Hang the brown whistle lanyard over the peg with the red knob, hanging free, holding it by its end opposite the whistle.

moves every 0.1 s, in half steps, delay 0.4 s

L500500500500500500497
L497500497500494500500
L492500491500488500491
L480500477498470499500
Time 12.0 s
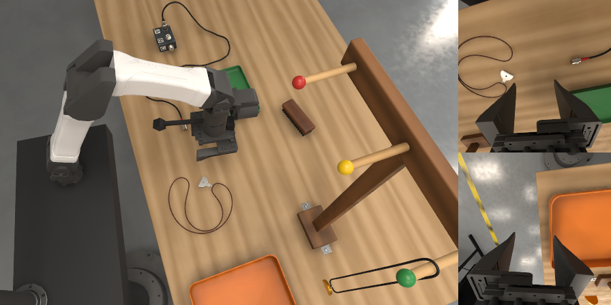C565 R518707205501600500475500597075 L483706350503600498479502598075

L466502460498450499490
L457498445499432494500
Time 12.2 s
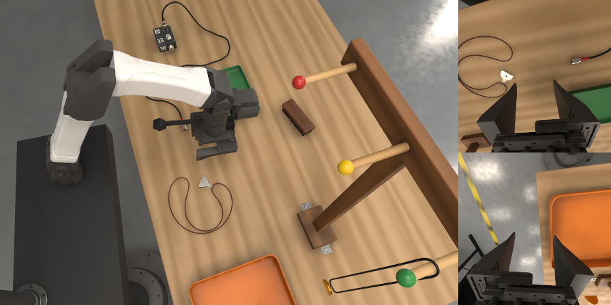C565 R518707205501600500475500597075 L483706350503600498479502598072

L462490436500420487490
L470488429501412483500
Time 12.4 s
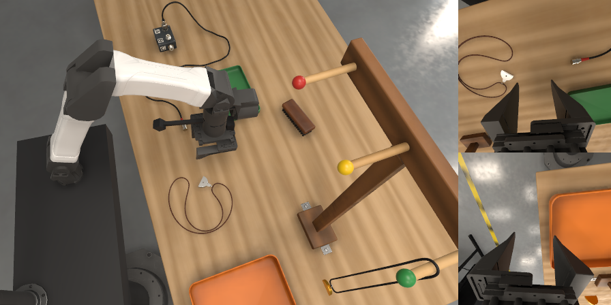C565 R518707205501600500475500597075 L483706349502600498477502597063

L475494429501406483490
L477504430498402483500
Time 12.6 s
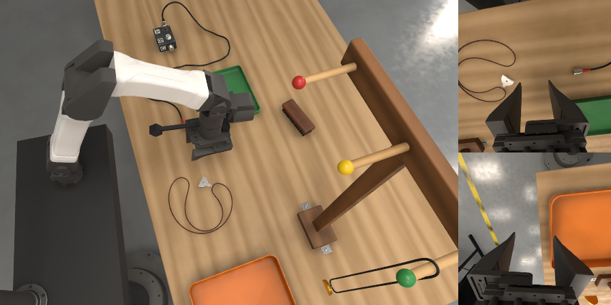C565 R518707205501600500475500597075 L476709346498600497464502593053

L478516431497402485500
L483524438497404485500
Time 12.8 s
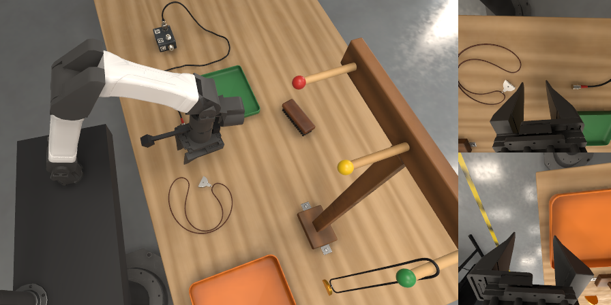C565 R518707205501600500475500597075 L473708342498600497453502588043

L491532447497410485500
L506532461497422485500
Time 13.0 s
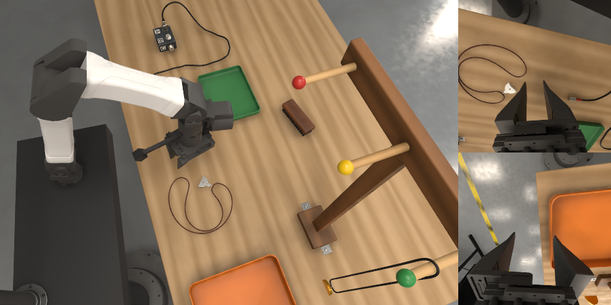C565 R518707205501600500475500597075 L468708336501600498432502574033

L517528475498436483500
L527516489498454483500
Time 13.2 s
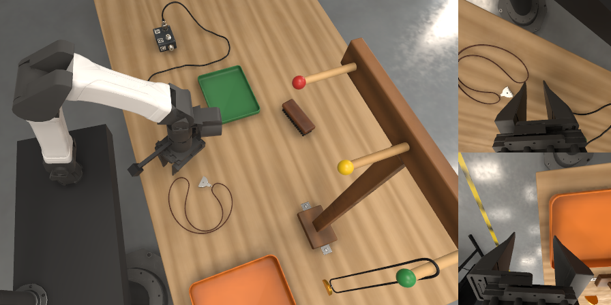C565 R518707205501600500475500597075 L463710331502600497419503558033

hold
hold
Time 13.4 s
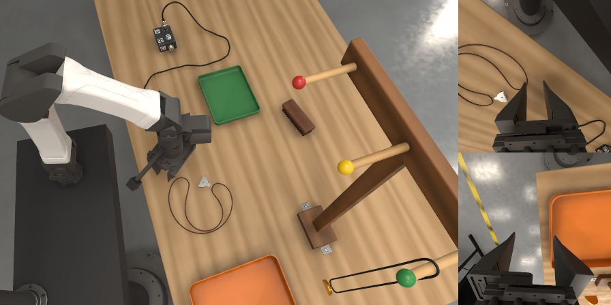C565 R518707205501600500475500597075 L461712328502600497411503546033

hold
L519496495
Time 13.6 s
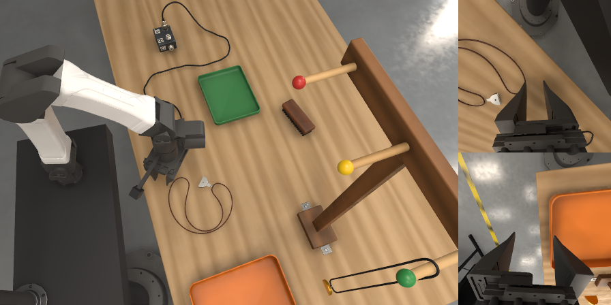C565 R518707205501600500475500597075 L460716327503600498405503531033

L522504489
L528514484
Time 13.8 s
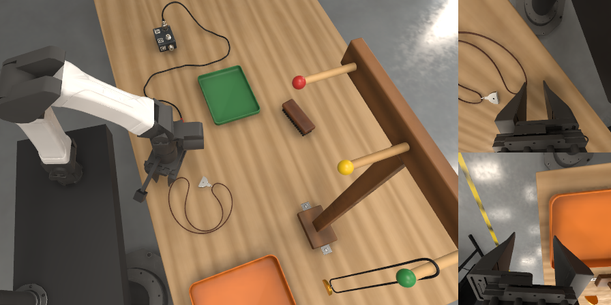C565 R518707205501600500475500597075 L461716327504600498404505527033

L527524483
L524532486
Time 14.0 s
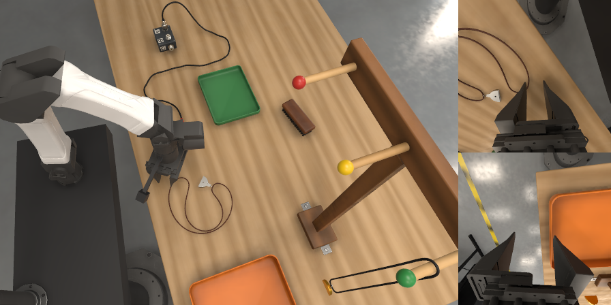C565 R518707205501600500475500597075 L462716327506600498403506525033

L518538491
L512538494
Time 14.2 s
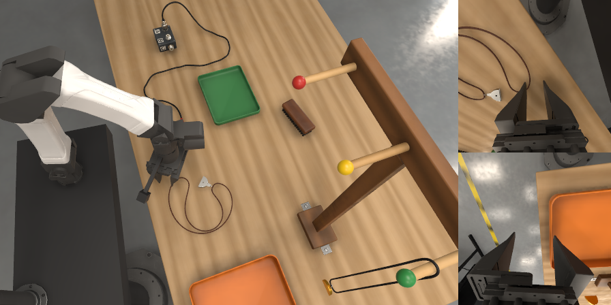C565 R518707205501600500475500597075 L463716326507600498403507525033

L507536495
L504536495
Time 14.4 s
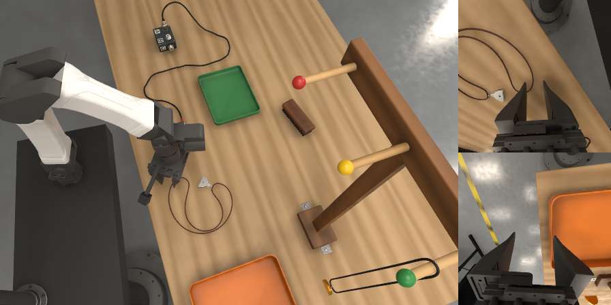C565 R518707205501600500475500597075 L465717325509600498404509525033

L502536494
L502534494
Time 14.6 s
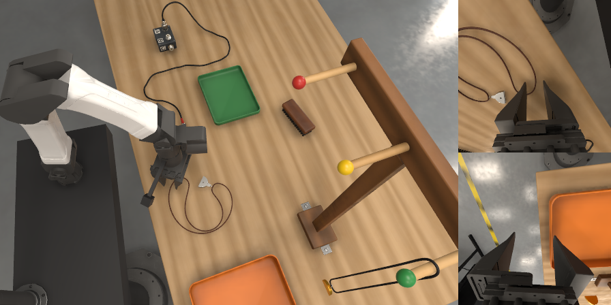C565 R518707205501600500475500597075 L466719325509600498404509525033

hold
L501528496500498500467
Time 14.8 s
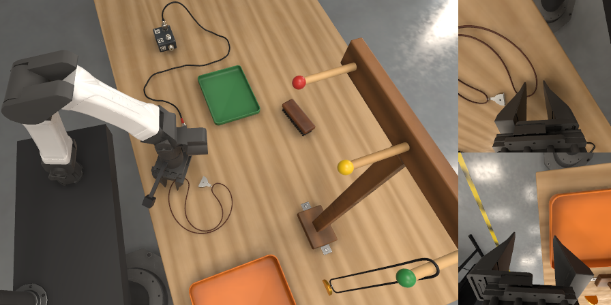C565 R518707205501600500475500597075 L466721325509600498404509525033

hold
hold
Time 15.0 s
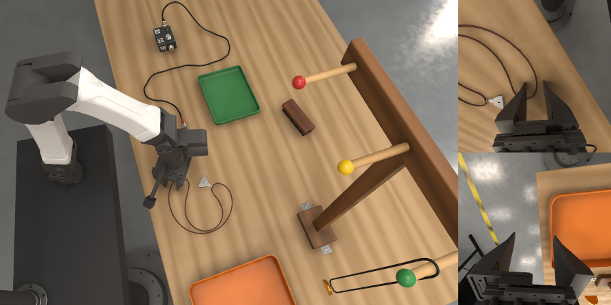C565 R518707205501600500475500597075 L466722325509600498404509525032

hold
hold
hold
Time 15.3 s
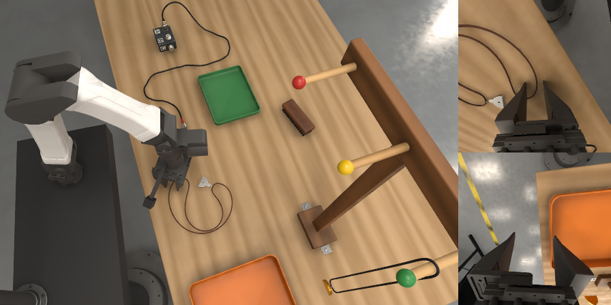C565 R518707205501600500475500597075 L467722325510599498404510524023

hold
hold
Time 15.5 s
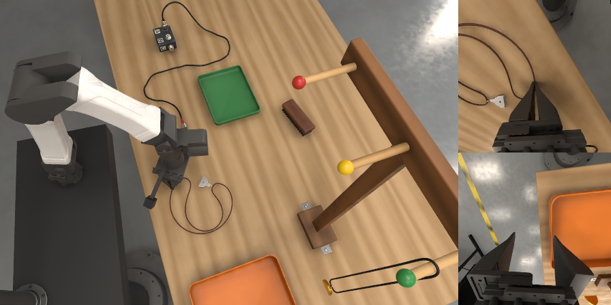C565 R518707205501600500475500597075 L467722325510599498404510524000

L495516496
L495504496500498500500
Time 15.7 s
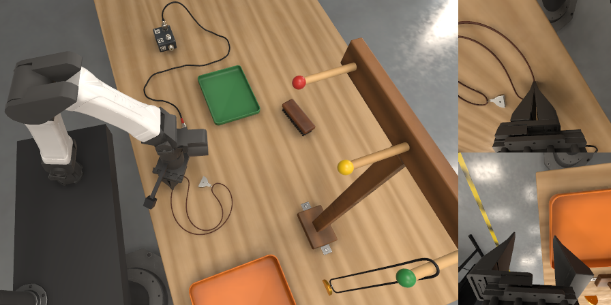C565 R518707205501600500475500597075 L467722325510599498404510524000

L497476495501502498500
L498446496501506496500
L501412496503520490500
L507380498505534481500
L518360499510554472500
L520358501516570467500
L514362498522582466500
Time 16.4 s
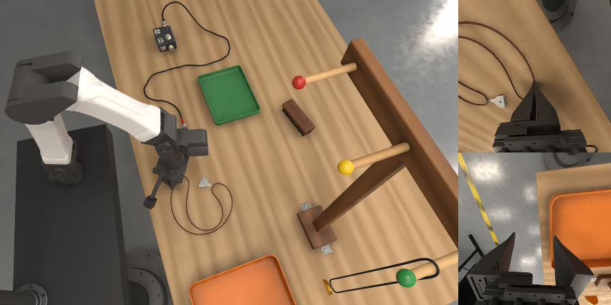C565 R518707205501600500475500597075 L466720325510599498404511525000

L511368499529588467500
L516368500536590468500
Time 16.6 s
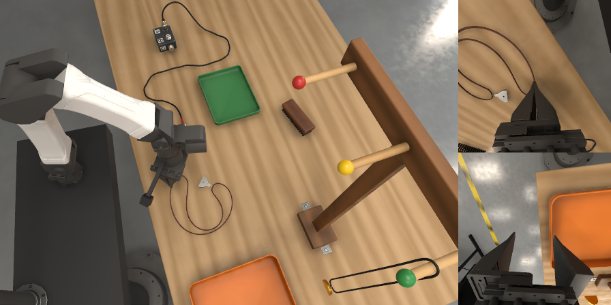C565 R518707205501600500475500597075 L467714325514599498405514528000

L519366502543590465500
L523364506550588463500
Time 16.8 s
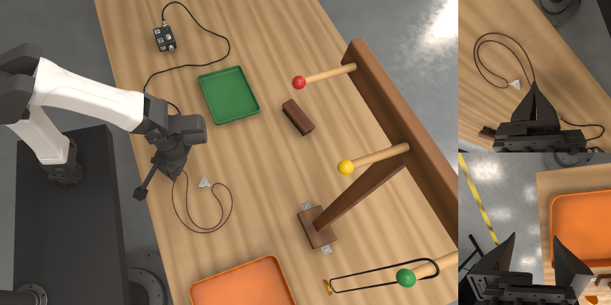C565 R518707205501600500475500597075 L471701325526597499413524544000

L522364510557584464500
L522364515564580465500
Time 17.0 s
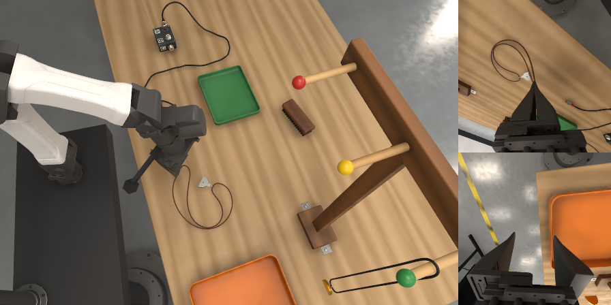C565 R518707205501600500475500597075 L473692325535594499425528560000

L522366518569576466500
L522364520576572466500
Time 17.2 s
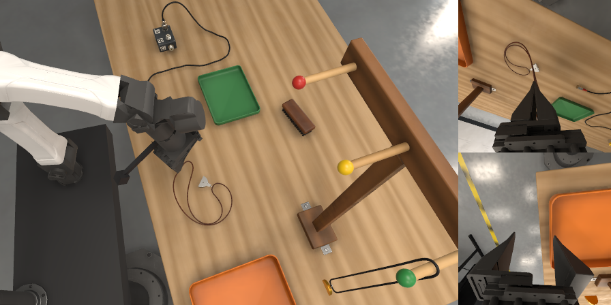C565 R518707205501600500475500597075 L476682324543590499442529576000

L521362522580568467500
L518360522586564467500
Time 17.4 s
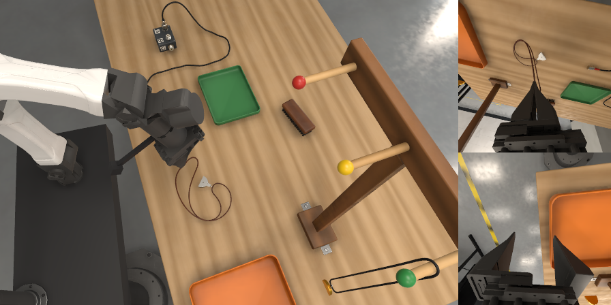C565 R518707205501600500475500597075 L479673324552585499460525588000

L514358524590560468500
L507358526596554470500
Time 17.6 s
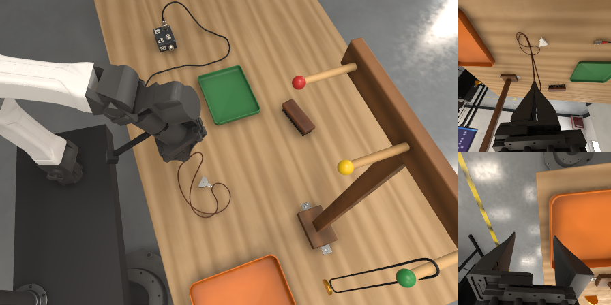C565 R518707205501600500475500597075 L482664323560580501478515596000

L506354528598550471500
L504352527602544472500
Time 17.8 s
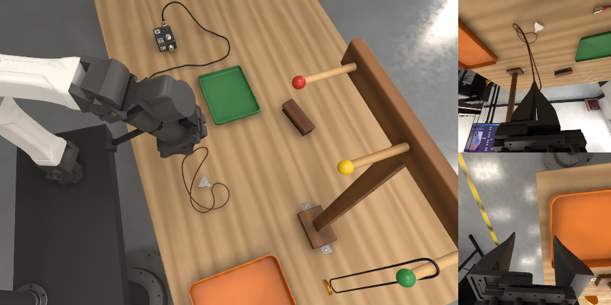C565 R518707205501600500475500597075 L485655323567574503494500600000

L504348527605540472500
L511346524609534473500
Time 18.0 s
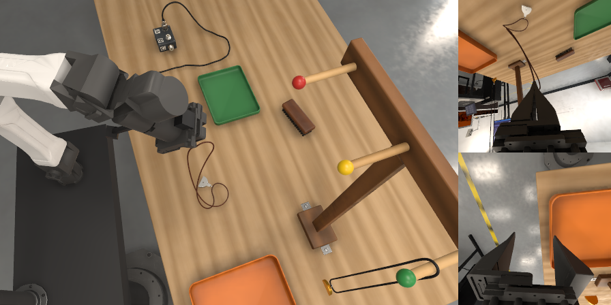C565 R518707205501600500475500597075 L487646323574567506508482598000

L521342522611530471500
L535334520608522469500
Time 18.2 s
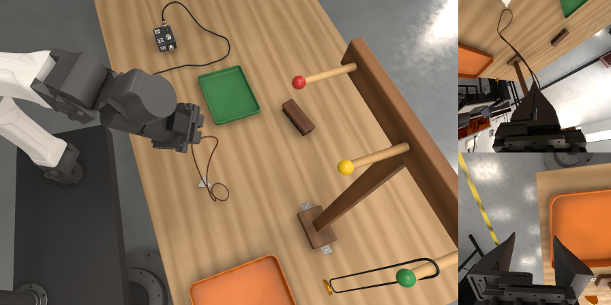C565 R518707205501600500475500597075 L488637323579560509518462591000

L547334515602516466500
L554342510593508467500
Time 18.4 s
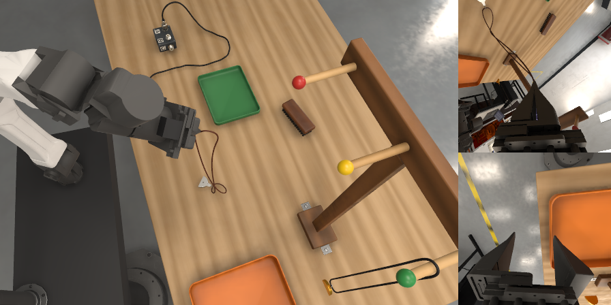C565 R518707205501600500475500597075 L489629323583554513525442578000

L559354504583502467500
L560370499569496468500
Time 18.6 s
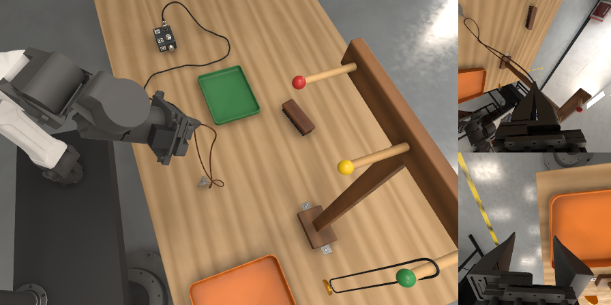C565 R518707205501600500475500597075 L489623323586548516528429564000

L558378498556492468500
L555386496542490467500
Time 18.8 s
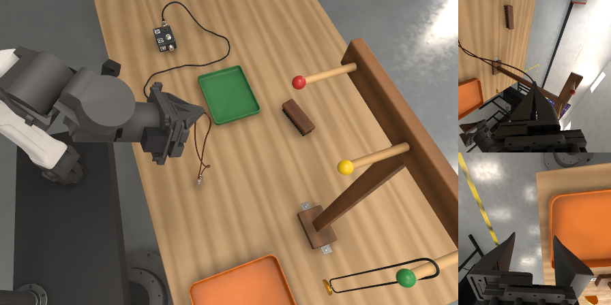C565 R518707205501600500475500597075 L492610325591535522525412540000

L552394496529490467500
L548408495518490471500
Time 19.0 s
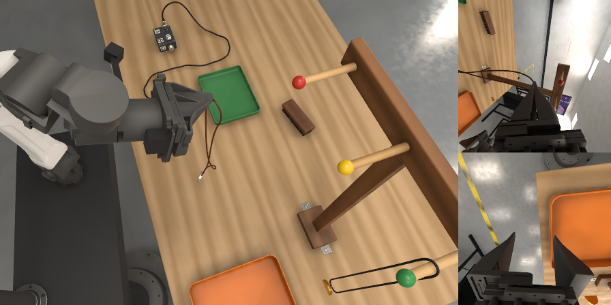C565 R518707205501600500475500597075 L496602325593525526520404522000

L544422497512492476500
L534436499
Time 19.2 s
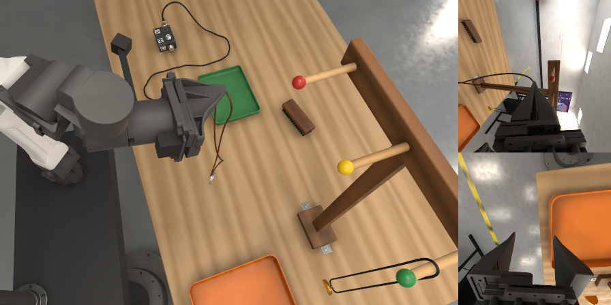C565 R518707205501600500475500597075 L500598325594519528516402512000

L524454502
L515466504503494490500
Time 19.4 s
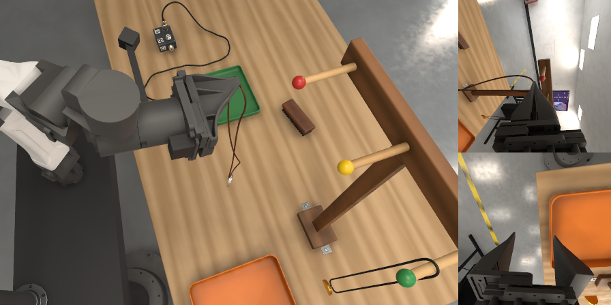C565 R518707205501600500475500597075 L504592324595511531510401504000

hold
L507484508
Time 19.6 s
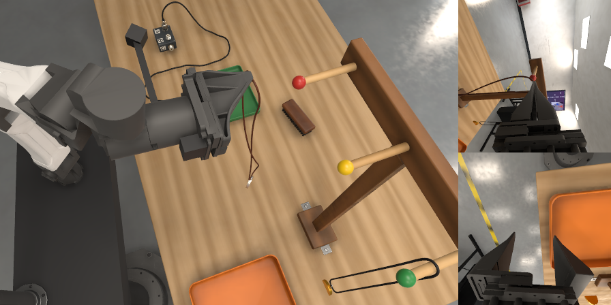C565 R518707205501600500475500597075 L508586323595504532504400500000

hold
hold
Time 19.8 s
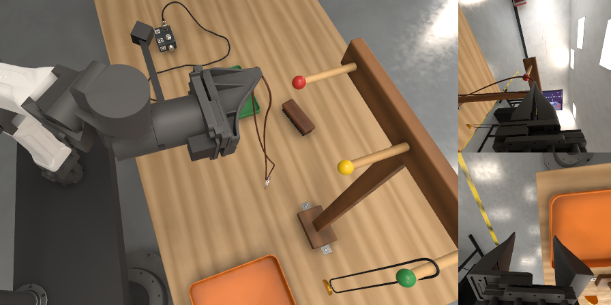C565 R518707205501600500475500597075 L509584323595502532502400500000

hold
hold
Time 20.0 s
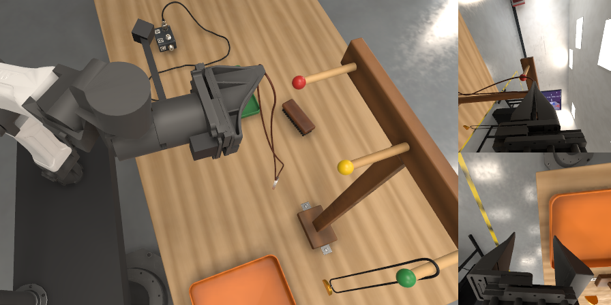C565 R518707205501600500475500597075 L510583322595501532501400499000

hold
hold
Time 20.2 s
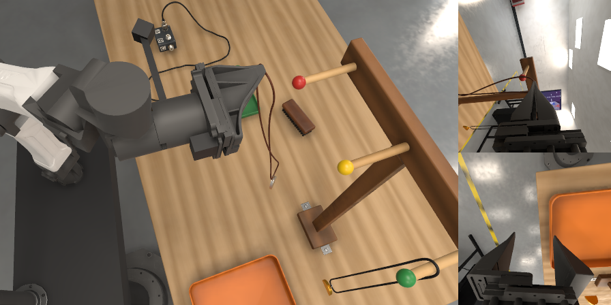C565 R518707205501600500475500597075 L510583322595501532501400499000

hold
hold
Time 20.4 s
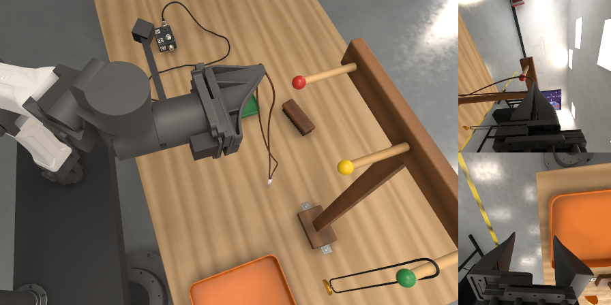C565 R518707205501600500475500597075 L510583322595501532501400499000

hold
hold
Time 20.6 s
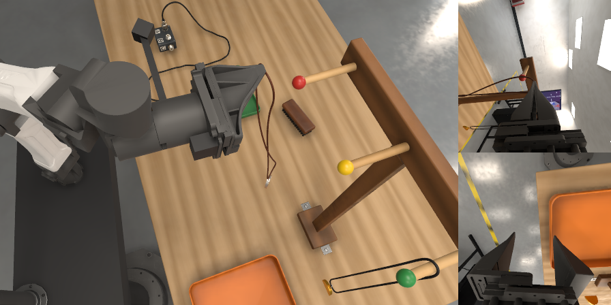C565 R518707205501600500475500597075 L510582322595501532501400499000

hold
hold
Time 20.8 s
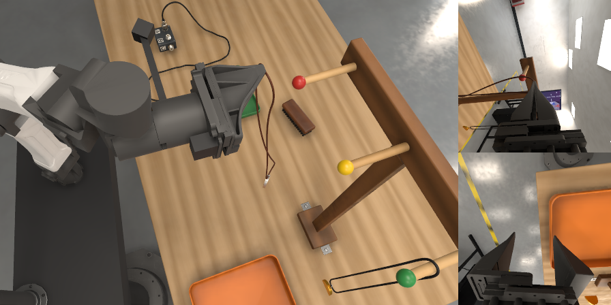C565 R518707205501600500475500597075 L510582322595501532501400499000

hold
L520490504501496496500
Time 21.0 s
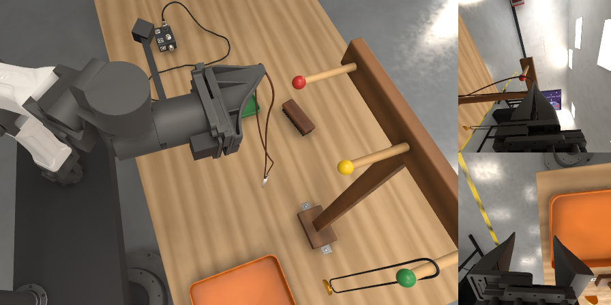C565 R518707205501600500475500597075 L510582323595501532501400499000

L536492500
L560496499501498496500
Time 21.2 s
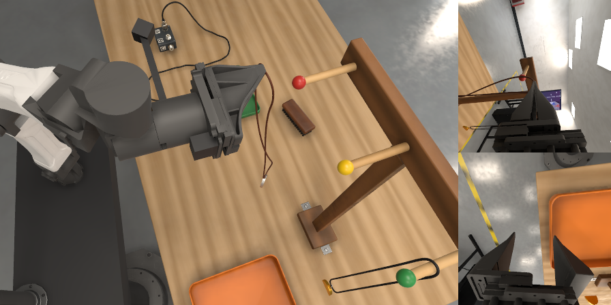C565 R518707205501600500475500597075 L510582323595501532501400499000

L577502503503500500500
L588508509503500503500
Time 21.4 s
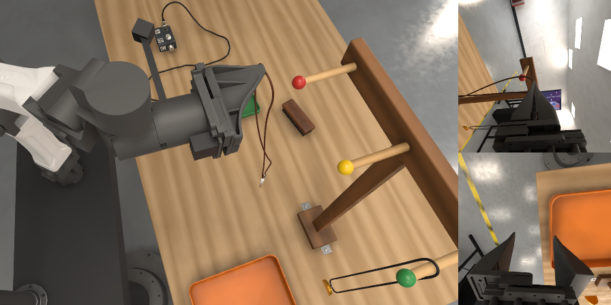C565 R518707205501600500475500597075 L510582323595501532501400499000

L592510513
L592518513505502507500
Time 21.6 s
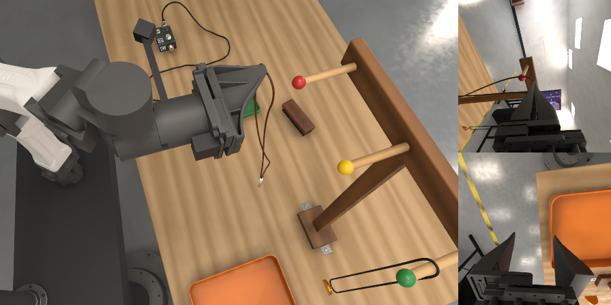C565 R518707205501600500475500597075 L512582322595500532500400499000

L589528510505502509500
L584538504506500512500
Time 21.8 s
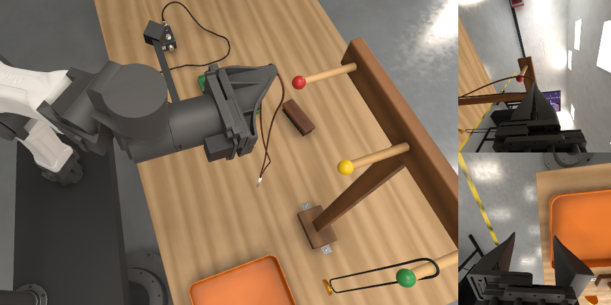C565 R518707205501600500475500597075 L515582322594500533500400499000

L575546496506498512500
L559544484504500511500
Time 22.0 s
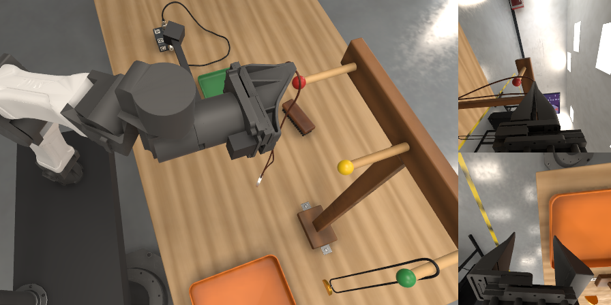C565 R518707205501600500475500597075 L523582324594498535498400500000

L543538475504502508500
L525522479
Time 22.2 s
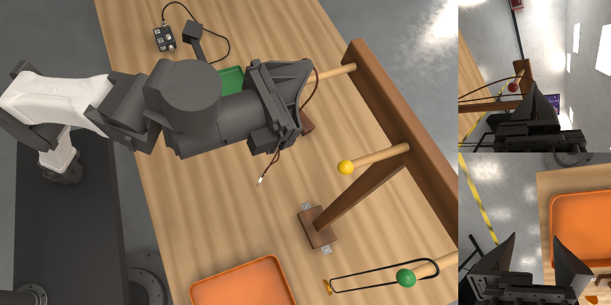C565 R518707205501600500475500597075 L527581325594497535497400500000

hold
L505498491500502500500
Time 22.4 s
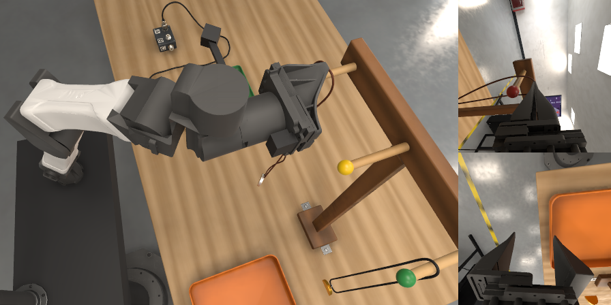C565 R518707205501600500475500597075 L533584325593498536498400500000

L505500491
hold
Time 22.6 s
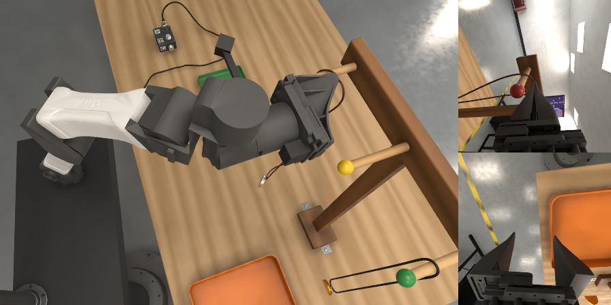C565 R518707205501600500475500597075 L536587324593500536500400499000

hold
hold
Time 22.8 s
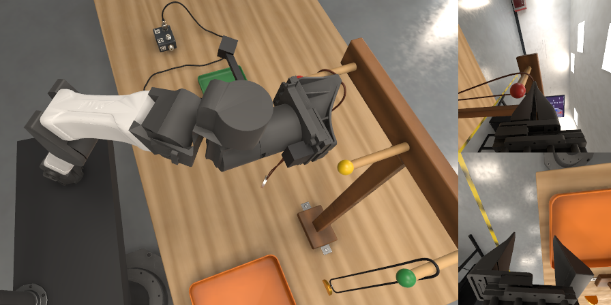C565 R518707205501600500475500597075 L536587324593499536500400499000

hold
hold
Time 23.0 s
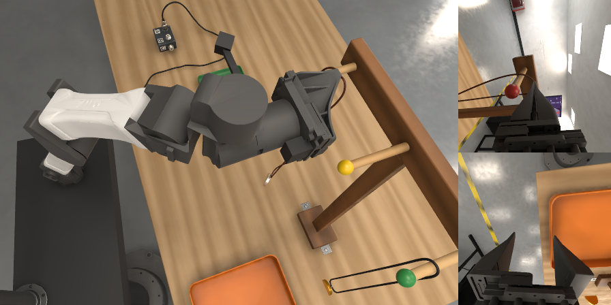C565 R518707205501600500475500597075 L536586324593499536499400500000

hold
hold
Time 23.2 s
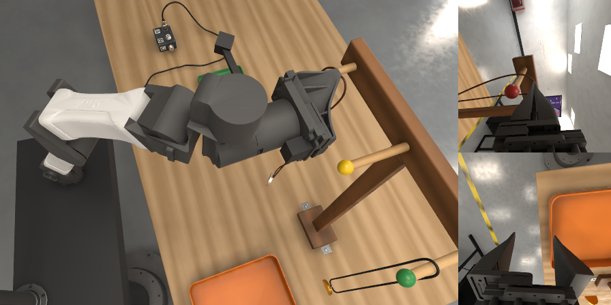C565 R518707205501600500475500597075 L536586324593499536499400500000

hold
hold
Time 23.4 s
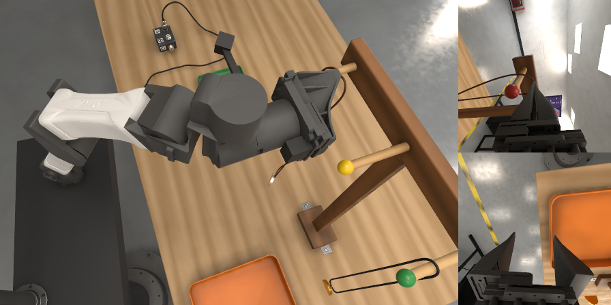C565 R518707205501600500475500597075 L536586324593499536499400500000

hold
hold
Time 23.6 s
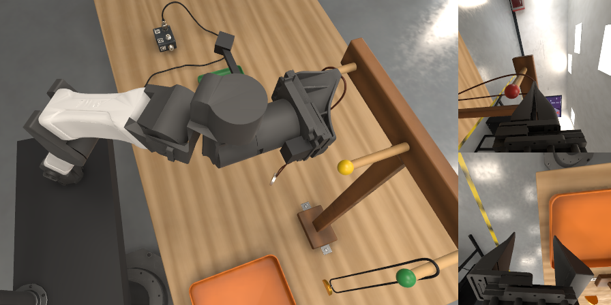C565 R518707205501600500475500597075 L536586324593499536499400500000

hold
hold
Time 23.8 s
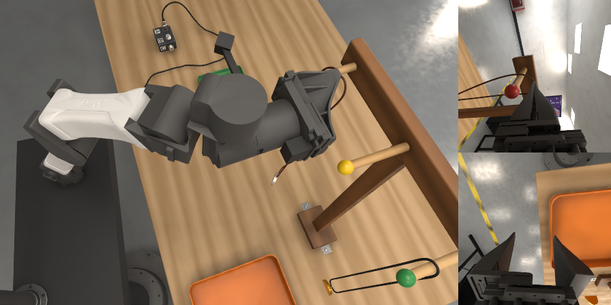C565 R518707205501600500475500597075 L536586324593499536499400500000

hold
hold
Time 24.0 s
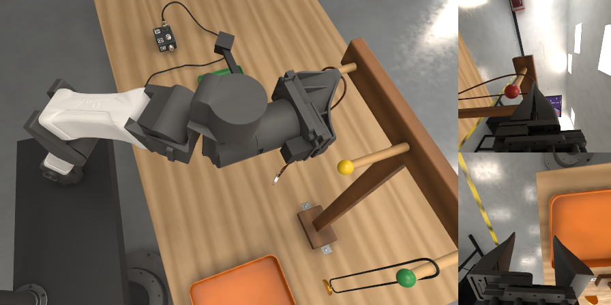C565 R518707205501600500475500597075 L536586324593499536499400500000

hold
hold
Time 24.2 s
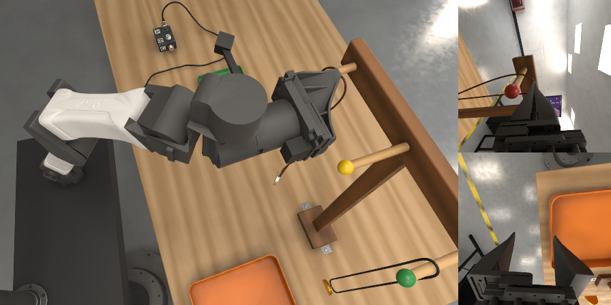C565 R518707205501600500475500597075 L536586324593499536499400500000

hold
hold
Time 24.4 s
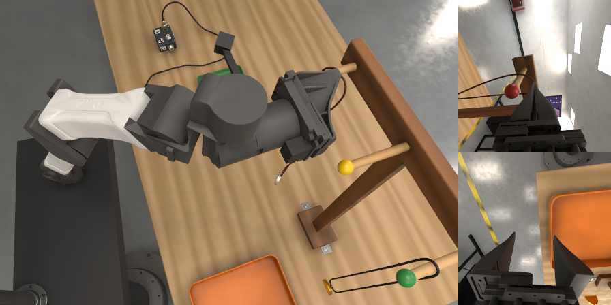C565 R518707205501600500475500597075 L536586324593499536499400500000

hold
L510520490
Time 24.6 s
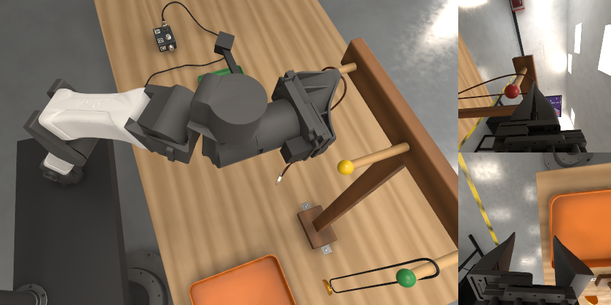C565 R518707205501600500475500597075 L536586324593499536499400500000

L510526490
L510532490
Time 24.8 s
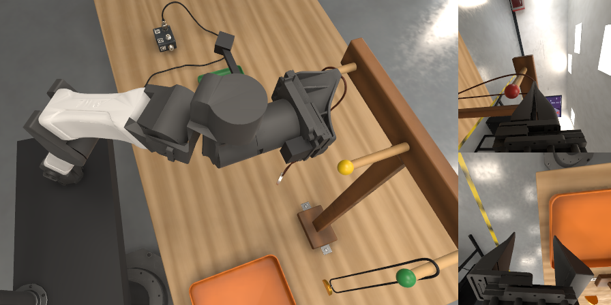C565 R518707205501600500475500597075 L536586324593499536499400500000

L506530492500502503513
L497506495
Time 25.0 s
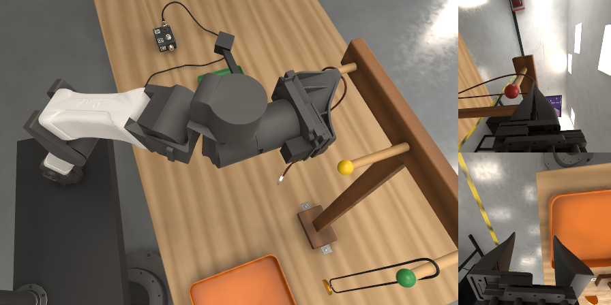C565 R518707205501600500475500597075 L536586324593499536499400500000

hold
hold
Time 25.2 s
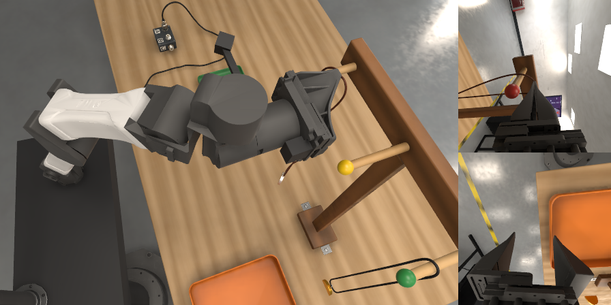C565 R518707205501600500475500597075 L536586323593499536499400500000

L476454501
L460452499495500483500
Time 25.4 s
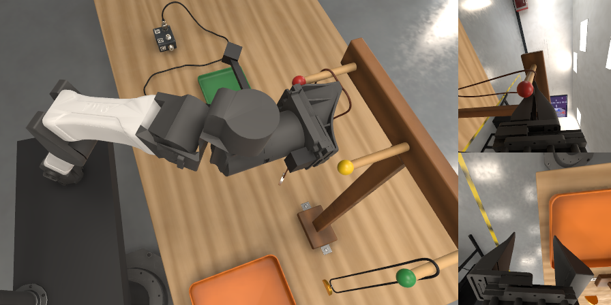C565 R518707205501600500475500597075 L539593322593504536505400498009

L438446494495500483500
L405440480
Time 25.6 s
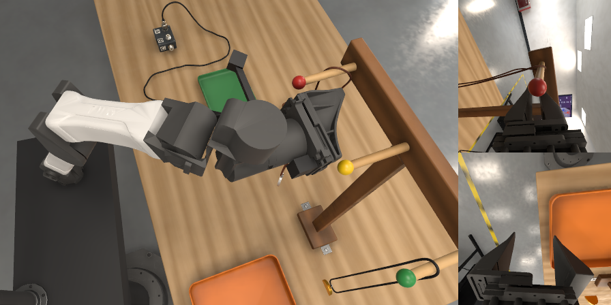C565 R518707205501600500475500597075 L540596322593506536507400497013

L373432470495498481516
L351432462
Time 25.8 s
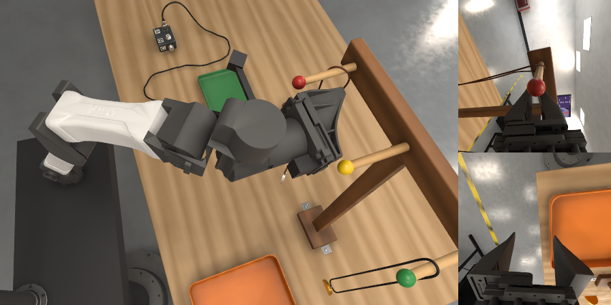C565 R518707205501600500475500597075 L540595322593505536506400497013

L341440464497496482540
L343452469498494483535
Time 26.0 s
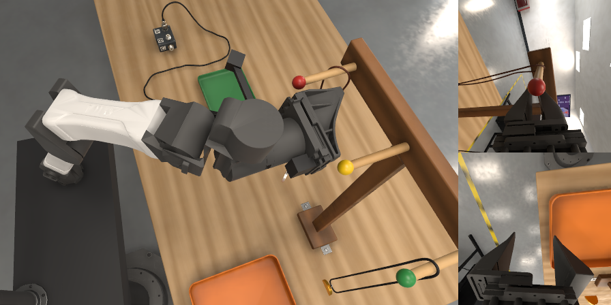C565 R518707205501600500475500597075 L539596322593505536507400497013

L355468479497490487518
L382478487
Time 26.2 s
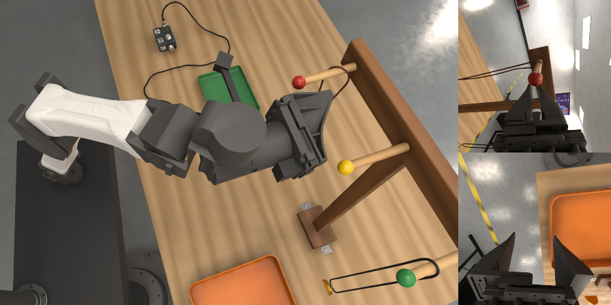C565 R518707205501600500475500597075 L531594318594505534507400497028

L411486495
L442490505
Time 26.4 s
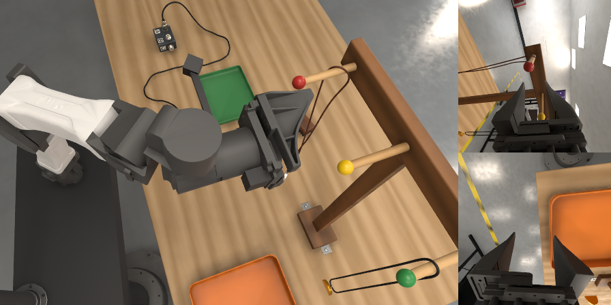C565 R518707205501600500475500597075 L520591313595503532504400498061

hold
hold
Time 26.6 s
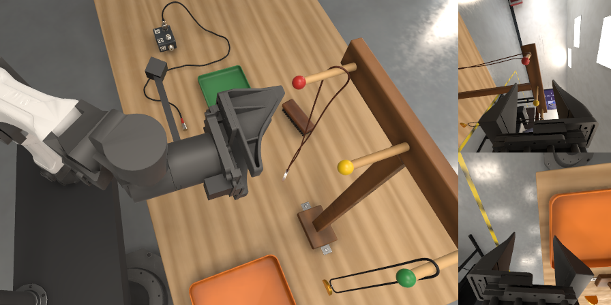C565 R518707205501600500475500597075 L510589310595501532502400498068

L480490512
L481486511499496494500
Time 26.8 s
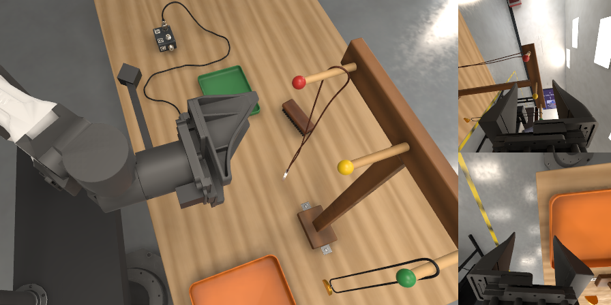C565 R518707205501600500475500597075 L505589308595500532501400498068

hold
hold
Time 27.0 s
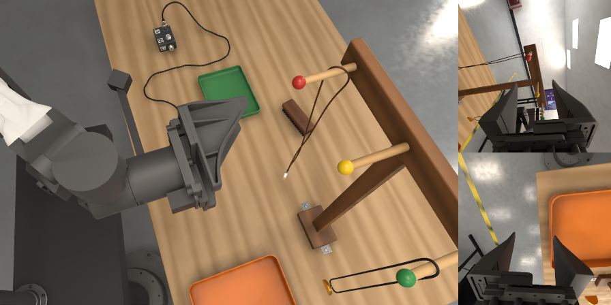C565 R518707205501600500475500597075 L503590308594500534501400498068

hold
L481482511
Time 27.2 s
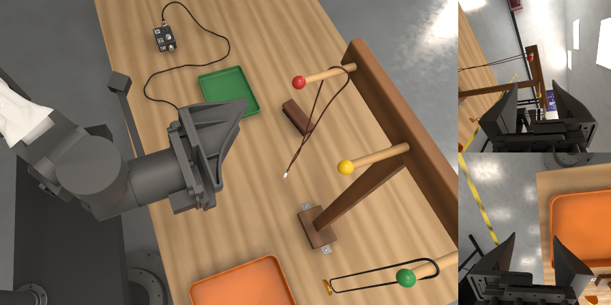C565 R518707205501600500475500597075 L503590308594500535501400498068

hold
hold
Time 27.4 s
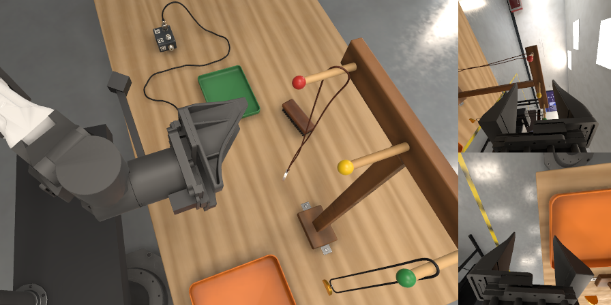C565 R518707205501600500475500597075 L503590308594500535501400498068

hold
hold
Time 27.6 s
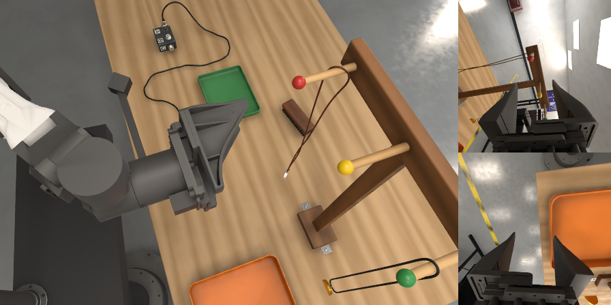C565 R518707205501600500475500597075 L503590308594500535501400497068

hold
hold
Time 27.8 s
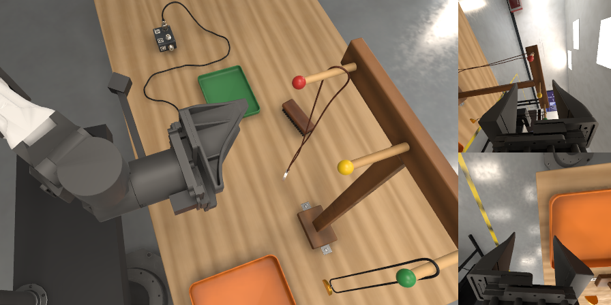C565 R518707205501600500475500597075 L503590308594500535501400497068

hold
hold
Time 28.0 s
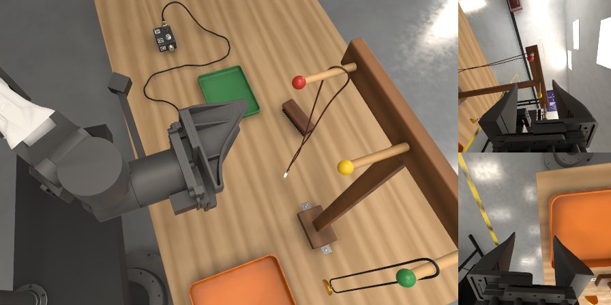C565 R518707205501600500475500597075 L503590308594500535501400497068

hold
hold
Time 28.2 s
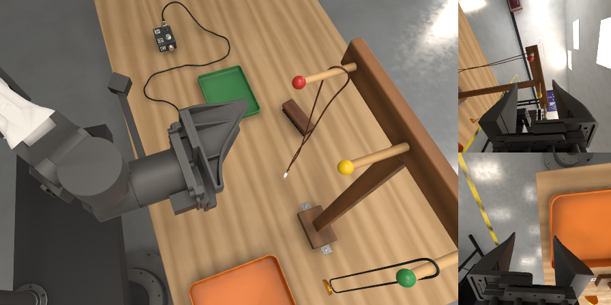C565 R518707205501600500475500597075 L503590308594500535501400497068

done
